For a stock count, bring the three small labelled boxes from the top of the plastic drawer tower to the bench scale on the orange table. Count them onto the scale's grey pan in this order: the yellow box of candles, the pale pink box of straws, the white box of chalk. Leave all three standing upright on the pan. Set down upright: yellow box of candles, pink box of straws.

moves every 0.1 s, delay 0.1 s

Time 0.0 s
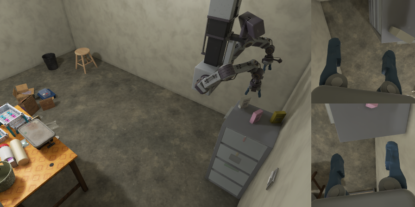C541 R677718527516599505587488453072e612656507 L736720610515598486416505446072e671650604

hold
R504506497502504498500 L500505494498500499500
R511516493504509495500 L501512484495501498500
R516524489507514492500 L501522471491501496500
R519527487508517489500 L501529461487502494500
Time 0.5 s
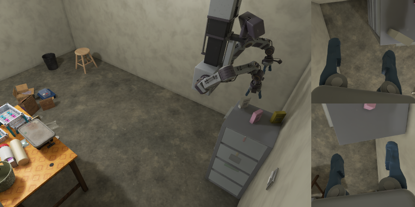C541 R679721526519598507584487448072e612658505 L736722607516597483416505446072e672650604

R519527487509519488500 L501533455484502492500
R519526487509519488500 L501534452482502491500
R519525488510520488500 L501534452481502490500
R518524488510520488500 L501534453480502490500e520508499
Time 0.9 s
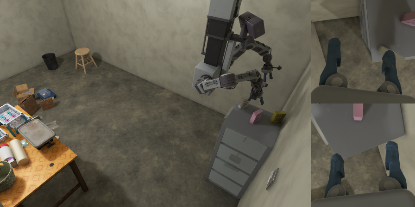C541 R685730521533594511569484430072e613665497 L737733592524591466415503447072e674652601

R517524488510520488500 L501534454480502490500
R517523488509519488500 L501534453480502490500
R517523488509519488500 L501533453481502490500
R517523488509520488500 L501534452481502491500
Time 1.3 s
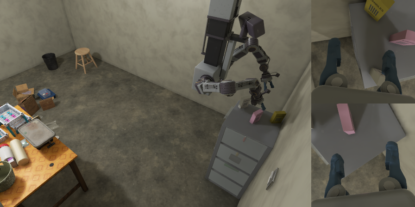C541 R691738518547587512550485415072e613673490 L738745576532578447414501449072e682656600

R517524487509520487500 L501532456483502492500
R517524487509520487500 L500528461486502493500
R517525486509520487500 L500520472490501495500
R518526486510520488500 L500512484
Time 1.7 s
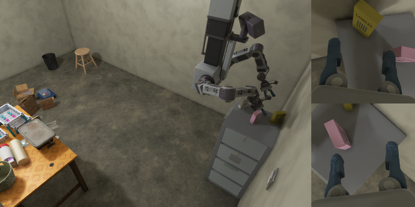C541 R697746513561579508527489404072e613681486 L738755562537565433413500451072e692665596

R519527486509519488500 L500505493
R520528485509518488500
R515523487507515491500
R509515491
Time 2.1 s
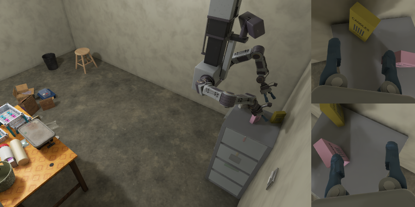C541 R704755509572570502505498400072e615690483 L739757559538562431413500451072e695669595

hold
hold
hold
R500500500
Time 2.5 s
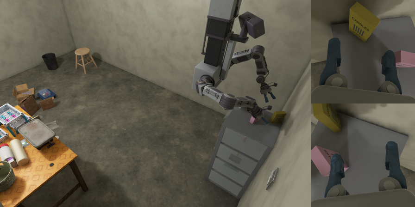C541 R705757507574567500499500400072e616694482 L738757559538562431413500451072e695669595

B501504501
B505515504
B510530507
B514542510
B516550512
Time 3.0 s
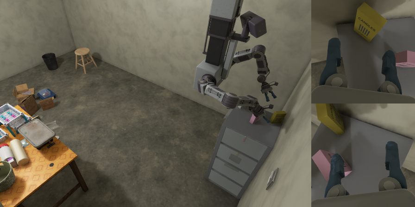C541 R711757512574567500501500400072e623694486 L744757564539562432413500450072e700669599

B517554513
B517552513
B515546511
B512535508
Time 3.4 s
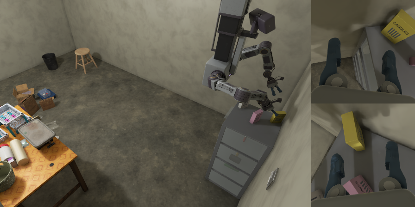C541 R734757530574567503504500400072e646694501 L765757584542562433415500447072e719669617

B507521505
hold
hold
hold
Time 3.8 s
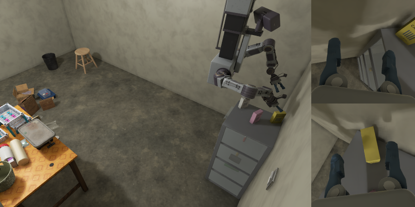C541 R744757539574567505506500400072e657694508 L774757593543562434416500446072e728669625

hold
hold
hold
R507514496500500504500
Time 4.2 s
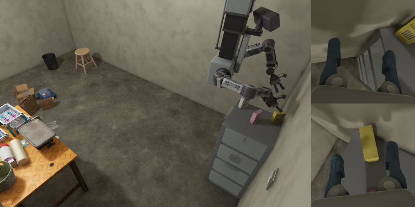C541 R743757538574567505506500400072e656694507 L773757592543562434416500446072e727669624

R514528493500501508500
R519544493499501509500
R521550496499501507478
R518548498
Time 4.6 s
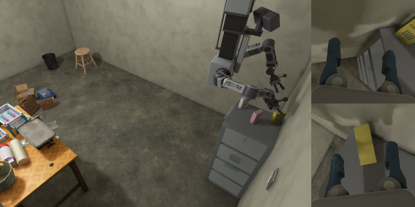C541 R747765536569572504505500400072e662697510 L773757592543562434416500446072e727669624

R514539500
R509524500
R504512500
hold
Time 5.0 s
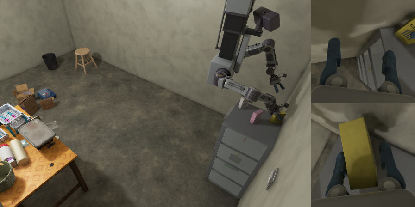C541 R753778536567575503505500400050e669705514 L773757592543562434416500446072e727669624

R500501500500500500479
hold
hold
hold
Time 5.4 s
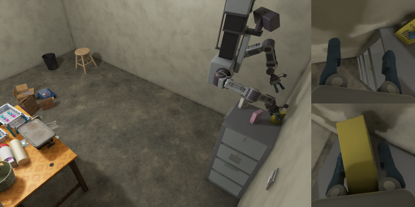C541 R753779536567575503505500400045e669706514 L773757592543562434416500446072e727669624

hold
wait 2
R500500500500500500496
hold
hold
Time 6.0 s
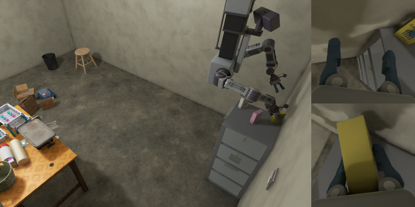C541 R753779536567575503505500400031e669706515 L773757592543562434416500446072e727669624

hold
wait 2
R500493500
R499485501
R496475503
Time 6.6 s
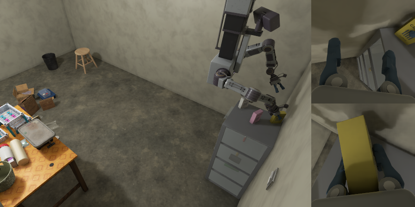C541 R753779536567575503505500400031e669706514 L773757592543562434416500446072e727669624

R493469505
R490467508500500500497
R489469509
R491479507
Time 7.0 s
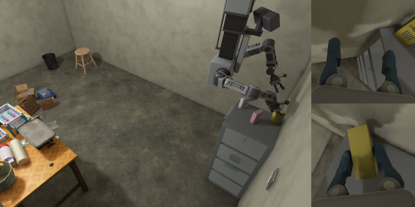C541 R751770537567574503505500400033e666700513 L773757592542562434416500446072e727669624

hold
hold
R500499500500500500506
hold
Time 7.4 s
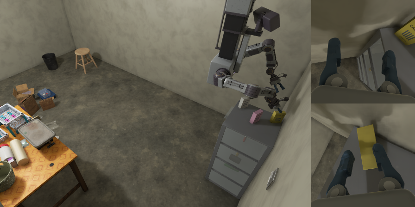C541 R749764539567574503505500400032e665696512 L773757592543562434416500446072e727669624

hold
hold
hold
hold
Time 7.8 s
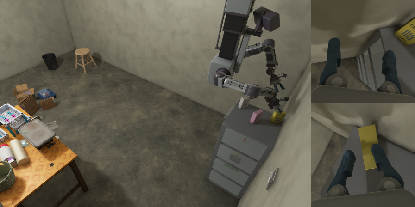C541 R749764539567574503505500400028e665696512 L773757592543562434416500446072e727669624

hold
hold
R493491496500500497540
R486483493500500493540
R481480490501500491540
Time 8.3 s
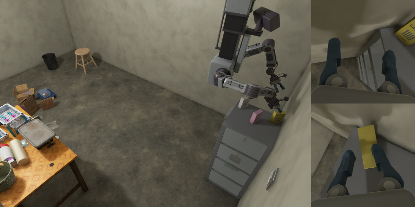C541 R748763539568573503505500400029e664696512 L773757592543562434416500446072e727669624

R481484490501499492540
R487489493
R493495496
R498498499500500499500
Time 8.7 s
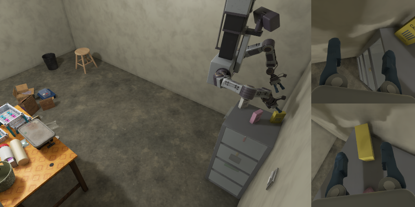C541 R742758535574567504506500400061e655695506 L773757592542562434416500446072e727669624

hold
R500500500
hold
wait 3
R506509500500501503500
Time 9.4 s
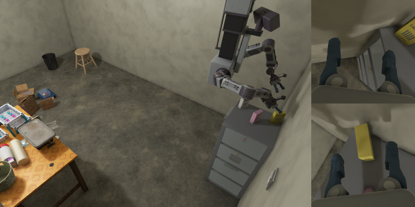C541 R742758535574567504505500400071e654695506 L773757592543562434416500446072e727669624

R513518501500502506500
R519530502500503508500
R521537502500503508500
R519540501499503506500
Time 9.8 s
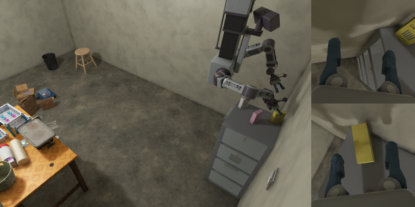C541 R746764536570572503503500400071e659696508 L773757592543562434416500446072e727669624

R517539501499502503479
R513533501
R510526501500500500500
R505516500
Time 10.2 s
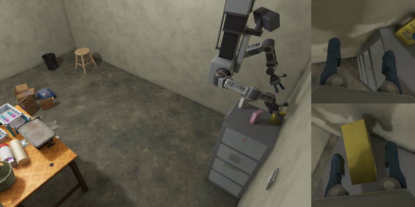C541 R752776536567574501501500400067e668703514 L773757592543562434416500446072e727669624

hold
hold
R500501500500500500478
hold
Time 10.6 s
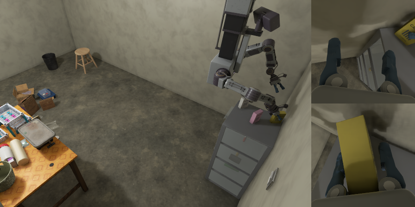C541 R753779536567574501502500400049e669706515 L773757592543562434416500446072e727669624

hold
hold
hold
hold
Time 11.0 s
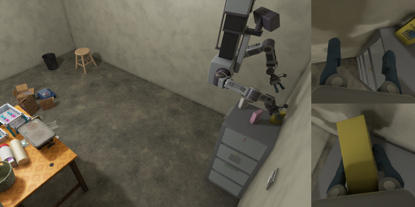C541 R753780536567574501502500400031e669706515 L773757592543562434416500446072e727669624

R500500500500500500497
R500500500500500500497
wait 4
R500493500
R499485501
R496474503
R493468505
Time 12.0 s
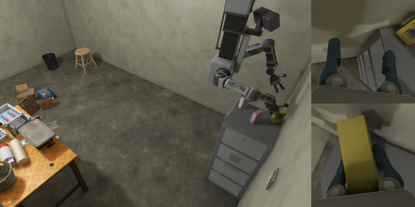C541 R752777536567574501502500400031e669705515 L773757592543562434416500446072e727669624

R490466507
R490468509
R492478506
hold
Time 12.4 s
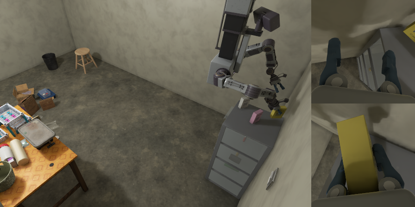C541 R749766539567574501501500400031e666698513 L773757592542562434416500446072e727669624

hold
hold
hold
hold
B499498499
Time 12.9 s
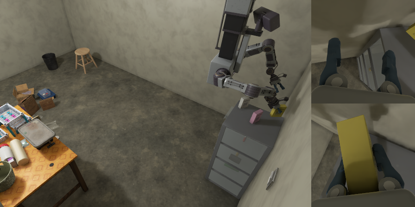C541 R749764539567574501502500400031e665696513 L773757592543562434416500446072e727669624

B498495497
R499500500 B496491494
B495487492
B493484489
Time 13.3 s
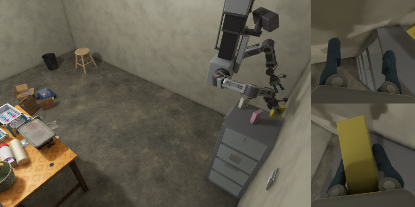C541 R745764536567574500500500400031e662696511 L771757589542562433415500447072e725669622

B491480487
B489476485
B488473483
B487470480
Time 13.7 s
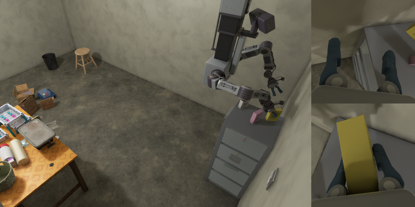C541 R733764527567574497496500400031e651696506 L761757578539562432413500450072e718669614

B486467478
B484463477
B482460475
B481458472
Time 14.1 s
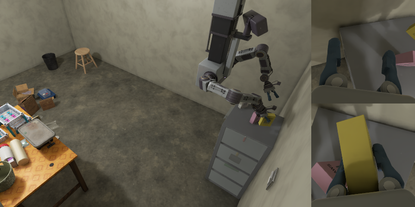C541 R713764512566574493489500401031e630696497 L744757561534562429410500456072e704669601

B479455470
B478452469
B477449467
B476447466
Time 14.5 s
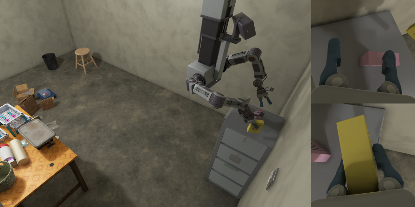C541 R684764495565574487480500402031e601696488 L720757541527562426406500465072e684669585

B475445464
B474443463
B473441461
B471439460
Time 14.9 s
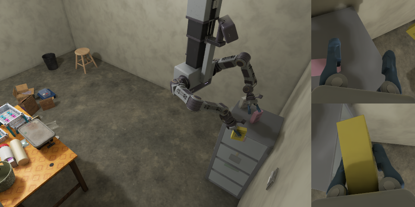C541 R647764477564574480469500405031e565696480 L688757519519562424403500476072e658669567

B471438459
B470436459
B470435458
B469434457
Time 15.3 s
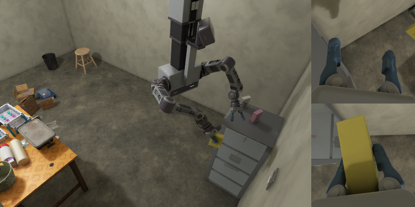C541 R604764463561574472458500409031e523696476 L649757500509562422401500488072e626669551

B469433456
B469433456
B468432456
B468432456
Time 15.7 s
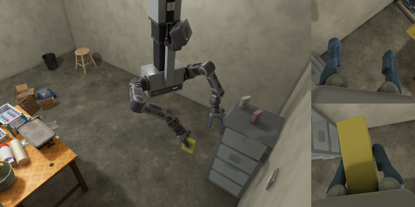C541 R555764454556574464446500416031e477696477 L605757484499562421400500501072e590669538

B468432455
B468432455
B468432456
B469433457
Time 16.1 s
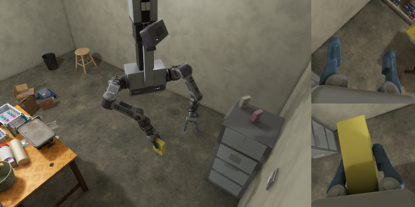C541 R506764451551574457435500424031e431696485 L559757474488562422401500515072e551669530

B469434457
B470435457
B470436458
B471437459
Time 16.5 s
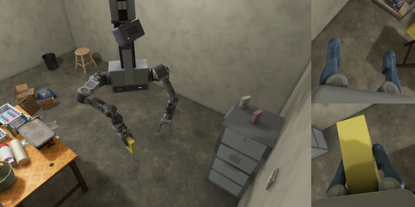C541 R457764455545574450425500433031e388696499 L514757471478562425404500528072e513669527

B471438460
B472440461
B473442462
B474444463
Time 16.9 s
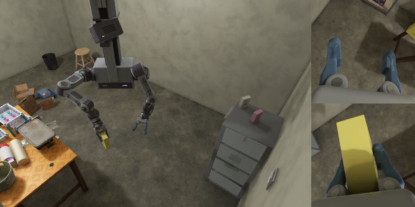C541 R414764464538574445418500443031e350696516 L471757473469562428408500539072e477669529

B475446465
B477448466
B478451468
B479454470
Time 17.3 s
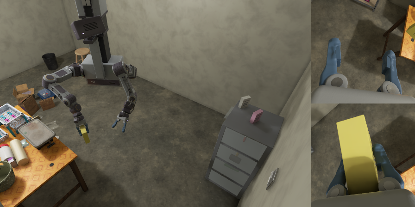C541 R377764476532574441412500452031e318696536 L435757479461562432413500549072e446669534

B480456472
B482459473
B483462475
B484465477
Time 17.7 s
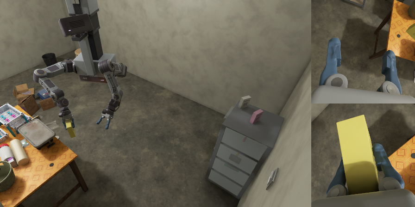C541 R348764489527574439408500460031e294696554 L407757487456562435417500556072e421669541

B486468480
B488472482
B489475484
B490478486
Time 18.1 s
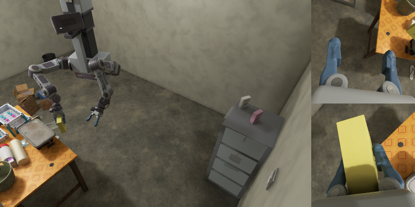C541 R329764500523574437406500465031e278696568 L387757494452562438421500561072e404669547

B492482488
B494486491
B496490493
B497493495
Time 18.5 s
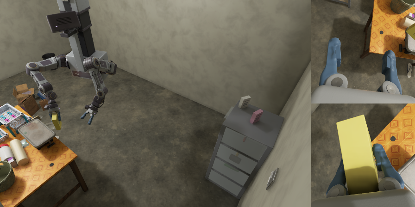C541 R319764506521574437405500468031e269696577 L376757498450562439423500564072e394669552

hold
hold
hold
hold
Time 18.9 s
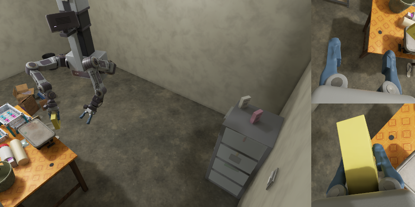C541 R317764507521574436405500469031e267696579 L375757499449562440423500564072e392669552

hold
R487504504500504500500
R472508508500509500500
R456514513500515500500
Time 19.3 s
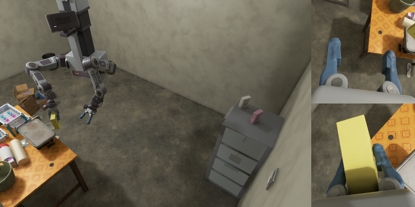C541 R315765508519574436404500471031e267696579 L375757499449562440423500564072e392669552

R448516516500519500500
R444518517500521500500
R444518518500522500500
R445518517500523500500
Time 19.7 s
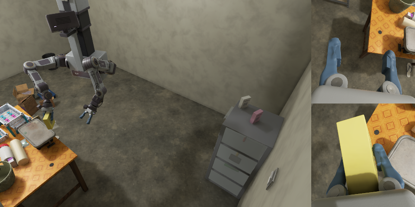C541 R298770512506574433400500492031e259698585 L375757499449562440423500564072e392669552

R447517517500524500500
R448517516500524500500
R448516517500524501500
R447517517500523501500
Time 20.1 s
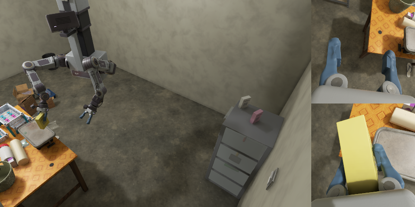C541 R280776518488574434402501519031e253701590 L375757499449562440423500564072e392669552

R446517517500523500500
R443518518500523500500
R442519519500523500500
R444526519501520501500
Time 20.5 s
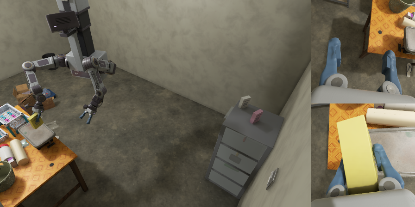C541 R261782523471574440410501545031e250704595 L375757499449562440423500564072e392669552

R450534517500517501500
R465544512
R480550508500505500500
R492547504
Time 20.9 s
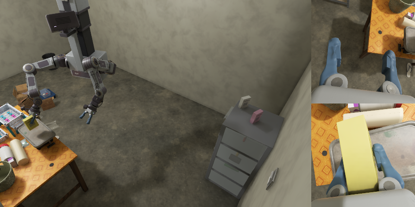C541 R246794528460574447420500560031e248710597 L375757499449562440423500564072e392669552

R498538502
R500523500
hold
hold
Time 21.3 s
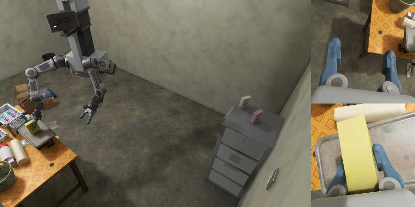C541 R244806529460575447420500561031e251718595 L375757499449562440423500564072e392669552

hold
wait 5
R501501500
R501503500
R500505500
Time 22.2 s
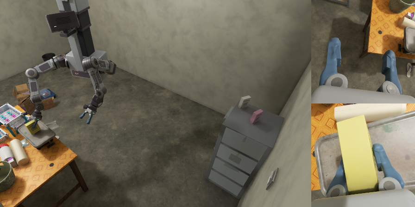C541 R245807529460575447420500560031e251718594 L375757499449562440423500564072e392669552

R500507500
R500507500
R500507500
R500507500
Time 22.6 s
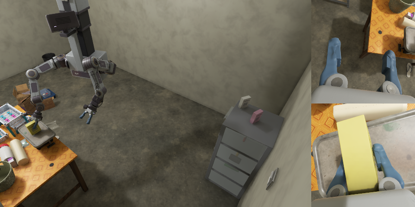C541 R245809529460575447420500560031e252720594 L375757499449562440423500564072e392669552

R500507500
R500507500
R500500500
hold
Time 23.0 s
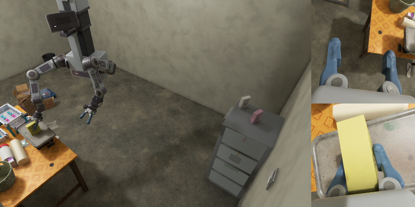C541 R245810529460574446420500560031e252721593 L374757499449562440423500564072e392669552

hold
hold
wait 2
R500500500500500500513
hold
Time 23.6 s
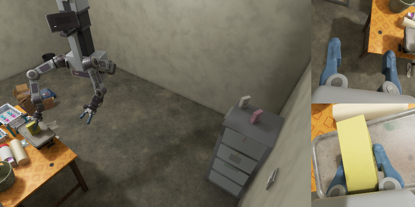C541 R245810529460574447420500560031e252721593 L375757499449562440423500564072e392669552

hold
hold
hold
hold
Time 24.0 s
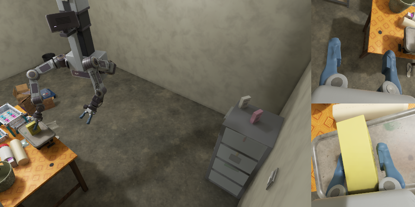C541 R245810529460574447420500560044e252721593 L375757499449562440423500564072e392669552

R501494501500500500528 L496500498500498500500
R501480502 L487501493499492500500e489497507
R503464501500499500500 L478501489498486501500e482495512
R507449499499497501500 L474502487497482501500e491494509
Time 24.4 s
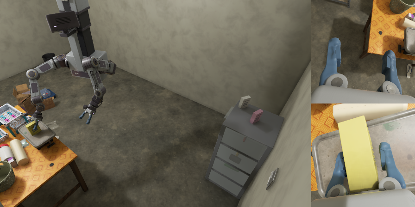C541 R245808529460574447420500560056e251719594 L373757498451562438422500562072e391669553

R517443495497493501500 L472502488496480501500e524497494
R532447487495488501500 L470500488496479501500e557511474
R544454479494484502500 L470495487495479502500e570535460
R552460474493482502500 L472491485495478502500e558561456
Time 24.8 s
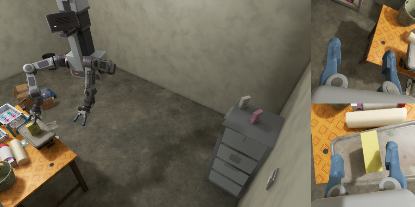C541 R250791528463573442416501555072e247709599 L364760494464559428411500545072e396668552

R556463472492480503500 L476490482495477502500e534575462
R558464472492479503500 L478493482496477501500e506579472
R559465472492479503500 L483497484497480501500e490567483
R559465472492479502500 L490500490e488544491
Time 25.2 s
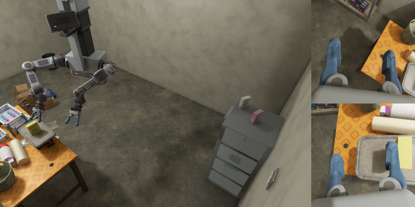C541 R268778519475566429406502535072e249704595 L354757489481555418403500522072e410689539

R559465472491479502500 L496502496499493500500
R559465473492480502500
R556466474492481502500
R551469476494484501500
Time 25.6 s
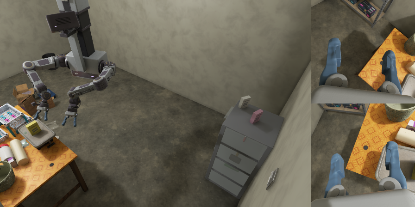C541 R288766510492559419401501511072e254700589 L351757487491554416401500511072e407700537

R542475481495488501500
R527484489
hold
hold
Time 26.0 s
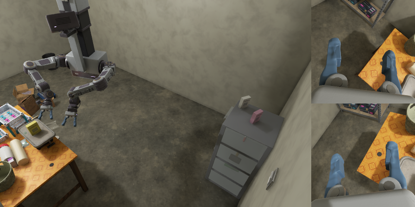C541 R303758503503553416400500496072e260697584 L351757487491553416401500511072e406701537

R501499499500499500500
hold
hold
hold
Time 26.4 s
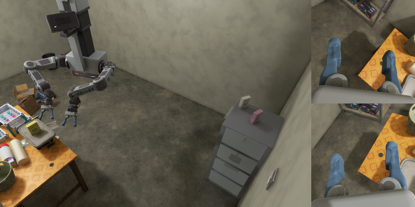C541 R304757503504553415400500495072e261697584 L351757487491553416401500511072e406701537

B501503504
B504510512
B508519522
B512527532
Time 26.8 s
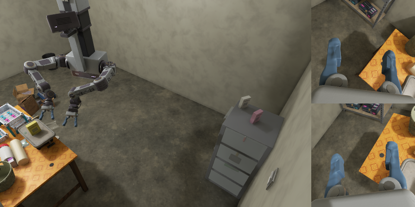C541 R306757501505553416400500493072e263697581 L354757486492553416400500509072e409701536

B515535542
B517542550
B519549558
B520554564
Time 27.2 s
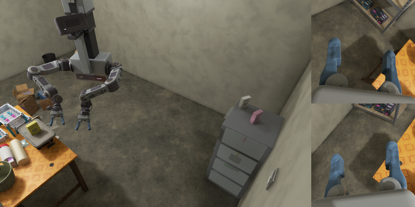C541 R335757486516553417402500481072e281697560 L384757476502553415400500497072e432701533

B521558569
B523561573
B524564575
B524565576
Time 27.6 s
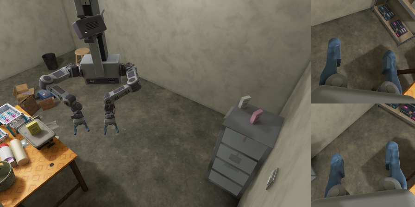C541 R387757469533553422408500461072e319697530 L437757470520553418403500476072e472701535

B523564576
B523563575
B522560572
B521557567
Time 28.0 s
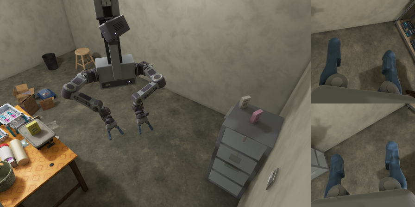C541 R448757463550553432419500441072e368697507 L497757475538553424411500455072e516701547

B520552561
B518546555
B515539548
B513532539
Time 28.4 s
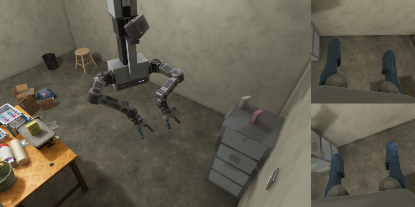C541 R498757468562553442432500427072e411697497 L544757490552553433421500439072e548701564

B510524529
B507516519
B503507509
R498500500 B503501505
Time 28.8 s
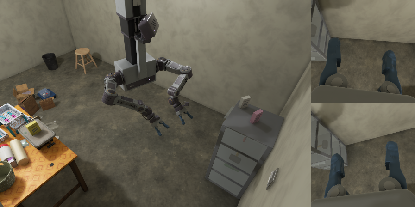C541 R522757475567553448439500421072e432697495 L566757501558553438427500431072e563701575

B507498509
B514496518
B521495527
B528494536
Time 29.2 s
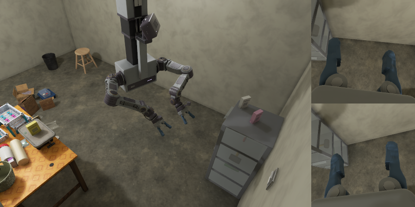C541 R527757474569553451442500419072e437697491 L569757501560553440430500429072e565701575

B534493543
B539492550
B544491557
B548490563
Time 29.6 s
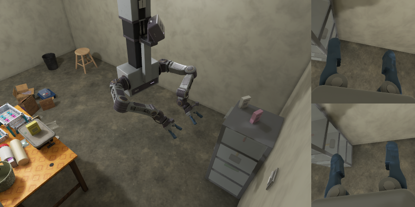C541 R548757470574553460452500412072e456697475 L587757502567553448439500421072e573701575

B552489568
B556489573
B559489576
B560489579
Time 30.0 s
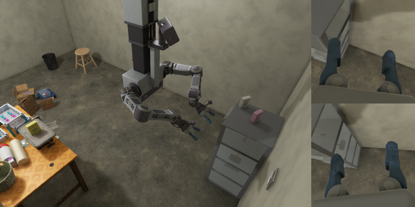C541 R582757468581553476471500404072e491697455 L613757508576553463457500410072e585701577

B561488581
B562488581
B563488581
B562489580
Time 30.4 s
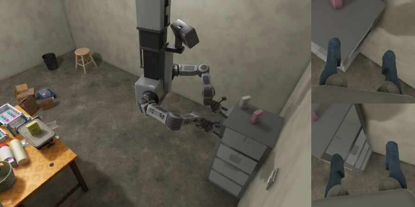C541 R622757476584553496496500400072e537697441 L643757522583553483480500402072e598701582

B560489578
B557489575
B554489571
B551489567
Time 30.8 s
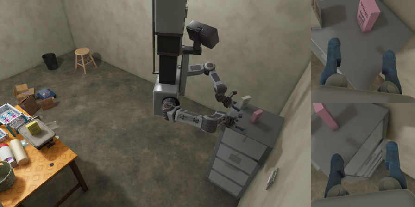C541 R658757493583553516520500402072e585697439 L668757543585553503504500400072e610701590

B547490561
B542491555
B537492548
B531493540
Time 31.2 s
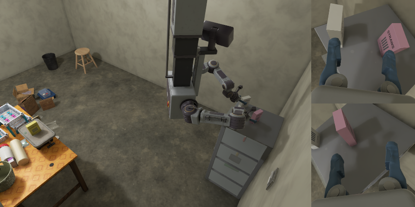C541 R684757512578553532538500407072e621697445 L683757562583553519523500403072e618701598

B525494532
B518496524
B511497516
B505499508
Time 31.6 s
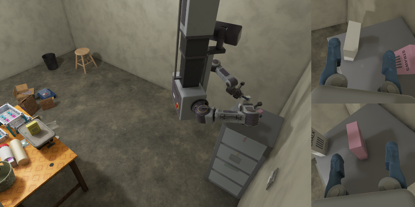C541 R696757524575553540547500412072e641697451 L690757574580553528533500405072e621701603

hold
hold
hold
hold
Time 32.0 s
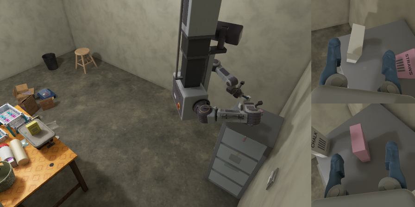C541 R697757526574553541548500412072e643697452 L691757576580553529534500406072e622701604

hold
R507506508500499500500 L504508505e499508505
R515514517 L509518510500499500500e498518508
R523525525500498500500 L515529515500498500500e498527509
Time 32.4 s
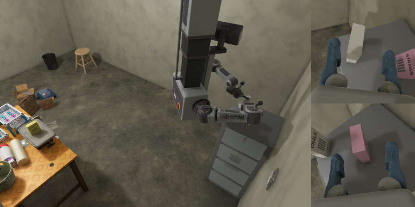C541 R698758527574553541549500413072e643697453 L691758577580553529534500406072e622701604

R527532527 L517537515e497531507
R526539523 L518540513e498531505
R523541518501499500478 L517539511500500500478
R517537513 L515533507
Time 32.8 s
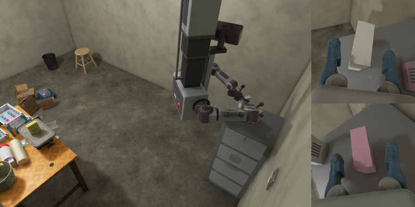C541 R707769536573554542550500413072e646704463 L697770582579554531536500407072e621711606

R513530508 L512525505
R507519504 L507515503500500499500
R503510502500500499500
R501503501
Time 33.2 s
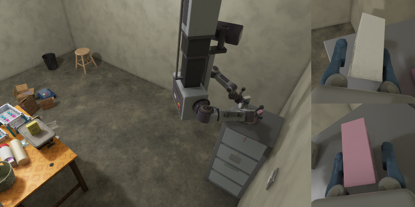C541 R711778539573553543550501414055e646713471 L701778583579553531536500407050e622716604

R501501500500500500478 L500501500500500500479
R500500500
hold
hold
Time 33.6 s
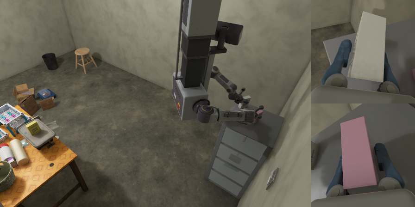C541 R711779539573553543551501414034e646714471 L701778583579553531536500407034e622716604

hold
hold
R500500500500500500497 L500500500500500500496
hold
hold
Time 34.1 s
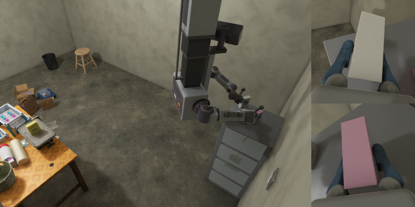C541 R711778539573553543550501414031e646714471 L701778583579553531536500407032e622716604

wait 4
R500500499
hold
hold
hold
R500494500 L500494500
R500486500 L500486500
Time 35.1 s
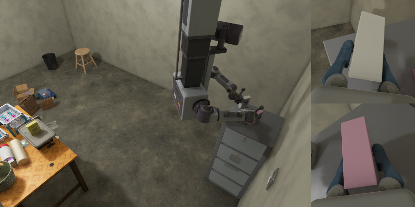C541 R711778538573553543550501414031e646714471 L701778583579553531536500407031e622716604

R500476500 L501476500
R501469500 L501469500
R500467500 L500466500
R500468500 L500467500
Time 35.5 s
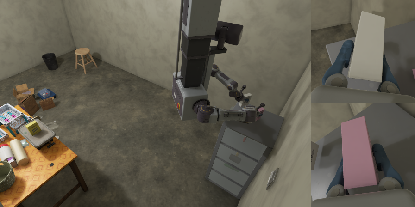C541 R711771538573553543550501414031e647709469 L701771583579553531536500407031e621713605

R500477501 L501477500
L501488500
L500495500500500500500
L500498500
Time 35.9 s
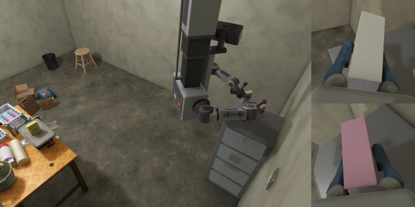C541 R711764539573553543550501414031e646704467 L701764583579553531536500407031e621710607

hold
hold
B498500498
B495501494
B489501488
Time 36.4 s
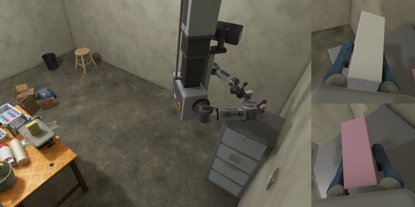C541 R710763538573553543550501413031e646704467 L701763583579553530536500407031e621710607

B483501481
B477502474
B472503468
B467503462
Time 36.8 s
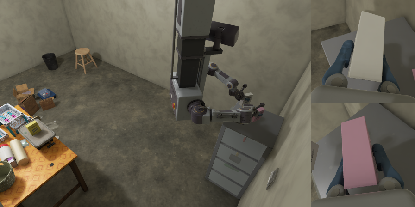C541 R703763528576553538544501410031e636704462 L696763573581553525530500405031e618710603

B462504457
B457505451
B452506446
B448506441
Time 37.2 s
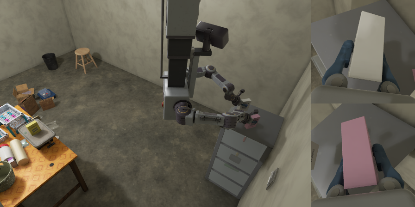C541 R685763507580553527532501405031e611704452 L685763553583553514516500401031e612710594

B445507436
B442508432
B438508429
R500500500499500500500 B435509426
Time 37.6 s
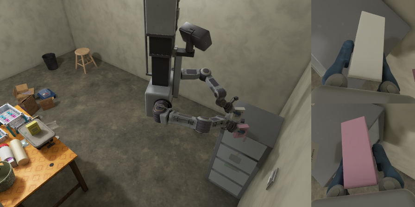C541 R654763483584553511512501401031e572704443 L663763528584553497496500400031e600710582

B433509423
B431510420
B429510418
R500501501 B428510417
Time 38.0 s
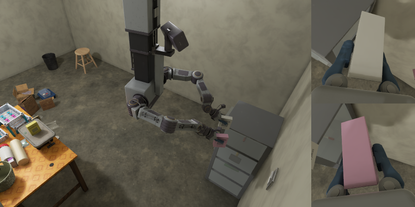C541 R612763462584553490488500401031e524704443 L631764503581553477473500404031e584710572

B428511417
B428511417
B428510417
B428510418
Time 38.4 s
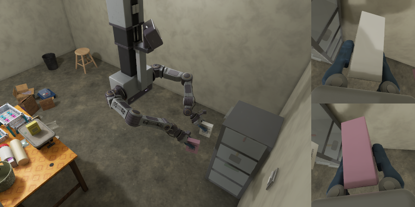C541 R563764452579553469464500407031e473704456 L592764487573553457449500414031e563710565

B430510419
B432510421
B434509424
B436509427
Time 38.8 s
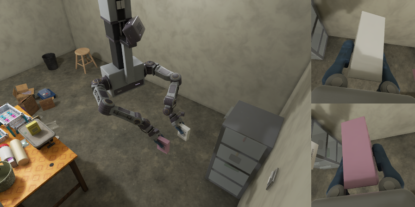C541 R514764454569553451442500419031e428704480 L551764481560553441430500429031e542710564

B439508430
B442507433
B446507438
B450506442
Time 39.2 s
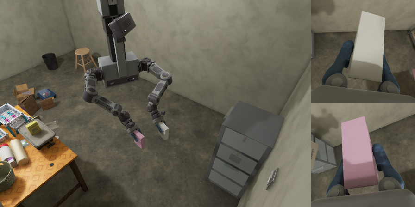C541 R474764465557553437426500433031e395704510 L516764484546553429416500445031e524710567

B454505447
B458505453
B463504459
B469503464
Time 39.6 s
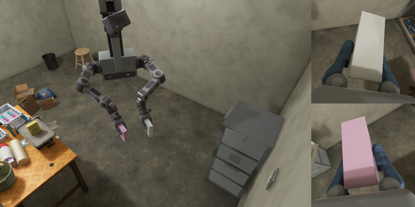C541 R447764479547553429417500445031e374704537 L491764491535553423409500459031e512710572

B475502470
B480502476
B485501483
B490501490
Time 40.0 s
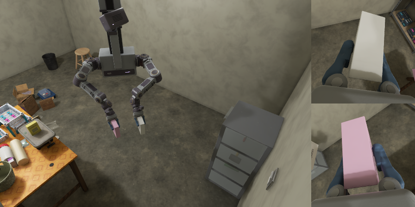C541 R433764488540553426412500452031e365704554 L478764497528553420406500467031e505710576

B496500495
B502496494
R500499499 B506489486
B509482474
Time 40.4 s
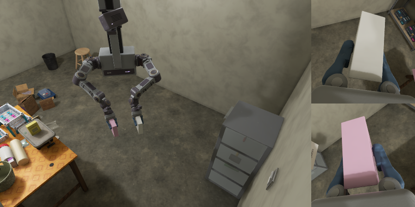C541 R429764489539553425411500454031e362704557 L474764496526553420405500469031e502710576

B512474463
B515467453
B518461445
B520456438
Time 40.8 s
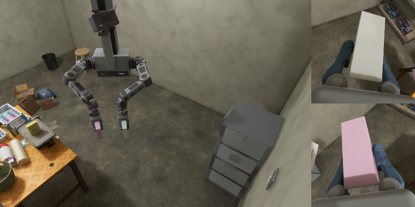C541 R399764482529553420406500466031e343704558 L445764484516553417402500481031e485710561

B522452432
B523448427
B524446423
B524445421
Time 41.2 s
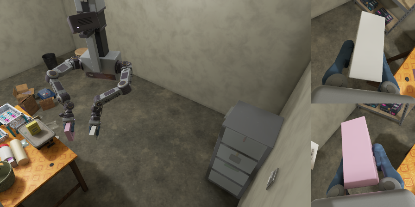C541 R345763479512553416401500486031e309704564 L390763471498553415400500502031e448710539

B524444421
B524445423
B523448426
B522451431
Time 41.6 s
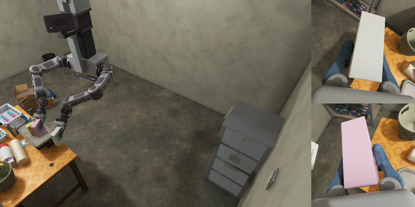C541 R285763489491553416401500510031e270704580 L327764470478553418403500526031e400710523

B520455436
B518460443
B516466452
B513473461
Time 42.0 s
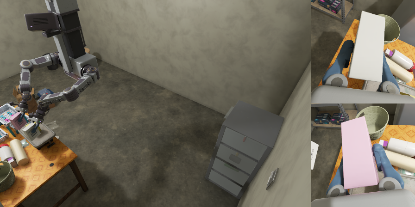C541 R241763507476553419404500528031e243704601 L279764481464553424410500543031e358710518

B510480471
B507487481
B503495492
hold
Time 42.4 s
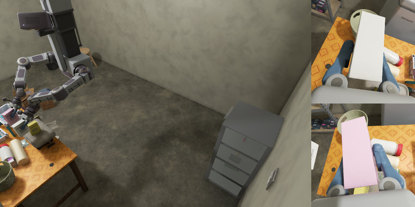C541 R224763517469553421407500536031e231704612 L260764488458553427414500550031e338710519

hold
hold
hold
hold
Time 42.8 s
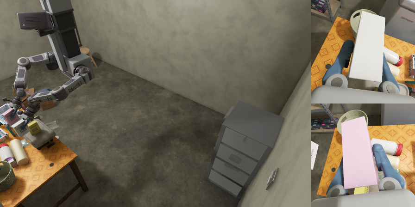C541 R225764516469553421407500536031e231704612 L261764488458553427414500550031e338710519

hold
R500503513500503500500 L501503512500501500500
R501507528500506500500 L503506525500503500500
R501512545500510500500 L504511541500504500500e499513501
R501517554500513500500 L505514549500506500500e503525501
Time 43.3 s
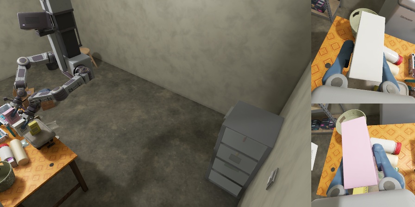C541 R225764520467553422408500538031e229704614 L261764491457553427414500551031e338710519

R501526555500516499500 L505520552500506500500e502534503
R501536550500516499500 L505527549500507500500e504536504
R501548535500514500500 L504538538499506500500e500527506
R500558520500511500500 L503549525
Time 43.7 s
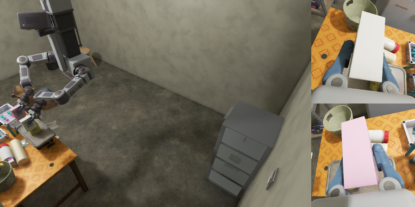C541 R225772538456553428415500553031e225706622 L262770507452553431418500557031e339720520

R500563508 L502555513
R500564503 L501558505500502500500
R500560502 L501553501
R501554502 L501547500
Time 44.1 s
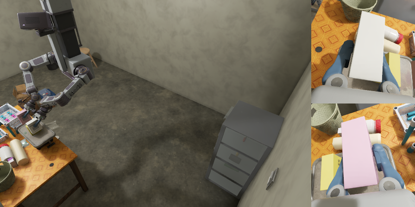C541 R225792542449554433421500561031e228718617 L263788514450553432420501559031e335725523

R501542501 L501535500
R501530501 L500525500
R500516500 L500514500
hold
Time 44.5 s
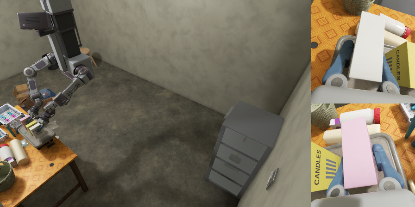C541 R225808543449553433421500561031e233728614 L263801514449553432420501560031e331729527

R500502500
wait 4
L501500500
hold
hold
R500500500
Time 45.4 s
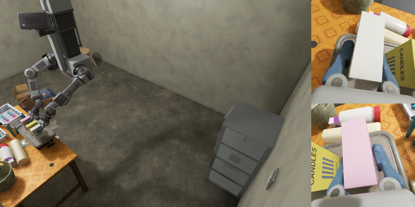C541 R225809543449553433421500561031e234729613 L263803514449553432420501560031e331730527

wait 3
R501501500500500500514 L500503500
L501507500501499500500
R501502500 L501511500
L501513500
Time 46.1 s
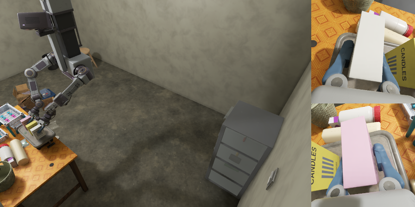C541 R225809543449553433420500561036e234729613 L263805514449553432420500560031e331730528

L500512500
L500510500
L500507501
L500504500
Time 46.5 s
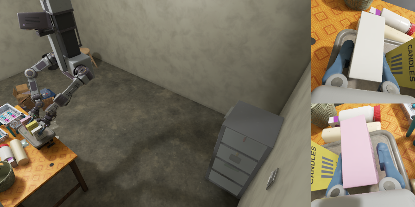C541 R225810543449553433420500561045e234729613 L263809514450554432420500560031e330732530

L500502500
hold
hold
L500500500500500500500
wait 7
L500500500500500500513
hold
hold
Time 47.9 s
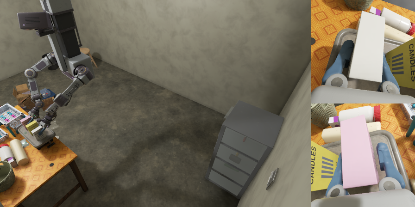C541 R225809543449553433420500561045e234729613 L263809514450553432420500560031e330733530

hold
hold
hold
R500500500500500499527 L500500500500500500528
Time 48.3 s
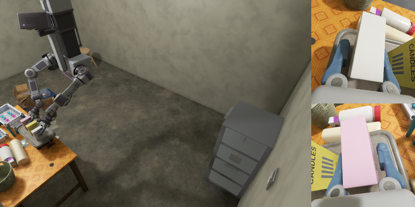C541 R225809543449553433420500561045e234729613 L263809514450553432420500560044e330733530

R500491500 L500492500
R501477501 L501479501
R502461503500498500500 L502463503501502500500
R504448504501496499500 L503450505502504499500
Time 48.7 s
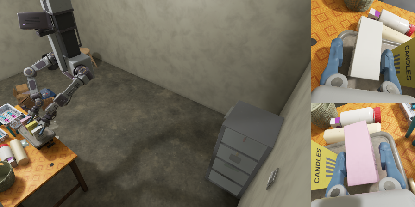C541 R225805543449554433420501561056e233727614 L264805514450553432420500560069e331732529

R508442509503492498500 L506442510503509498500
R513440514505488497500 L510440515504513496500e530470475
R516444518506486497500 L513443520504515495500e529474479
R518450519506486497500 L514450521504514496500e525479485
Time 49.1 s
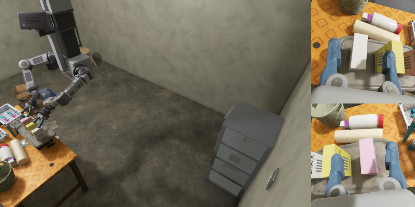C541 R228786547457557430415501553072e225714621 L266787518444558440427500568072e339723521

R514463515504490498500 L511463517503511497500
R508479509502494499500 L507479509
hold
hold
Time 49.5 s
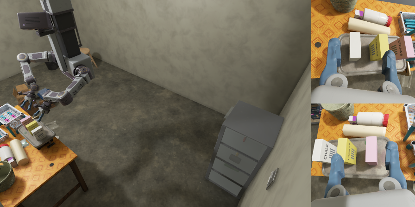C541 R233775551466561428410500543072e221703630 L270775523440561449435500576072e346717516

hold
hold
hold
hold
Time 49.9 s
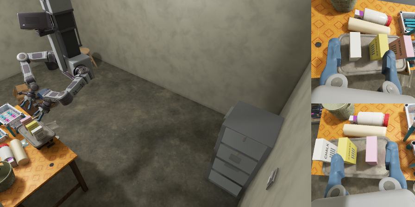C541 R233775551467561428410500543072e221703631 L270775523440561449435500576072e346717516

hold
hold
hold
hold
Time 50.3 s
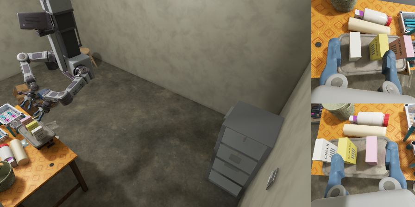C541 R233775551466561428410500543072e221703631 L270775523440562449435500576072e346717516

done
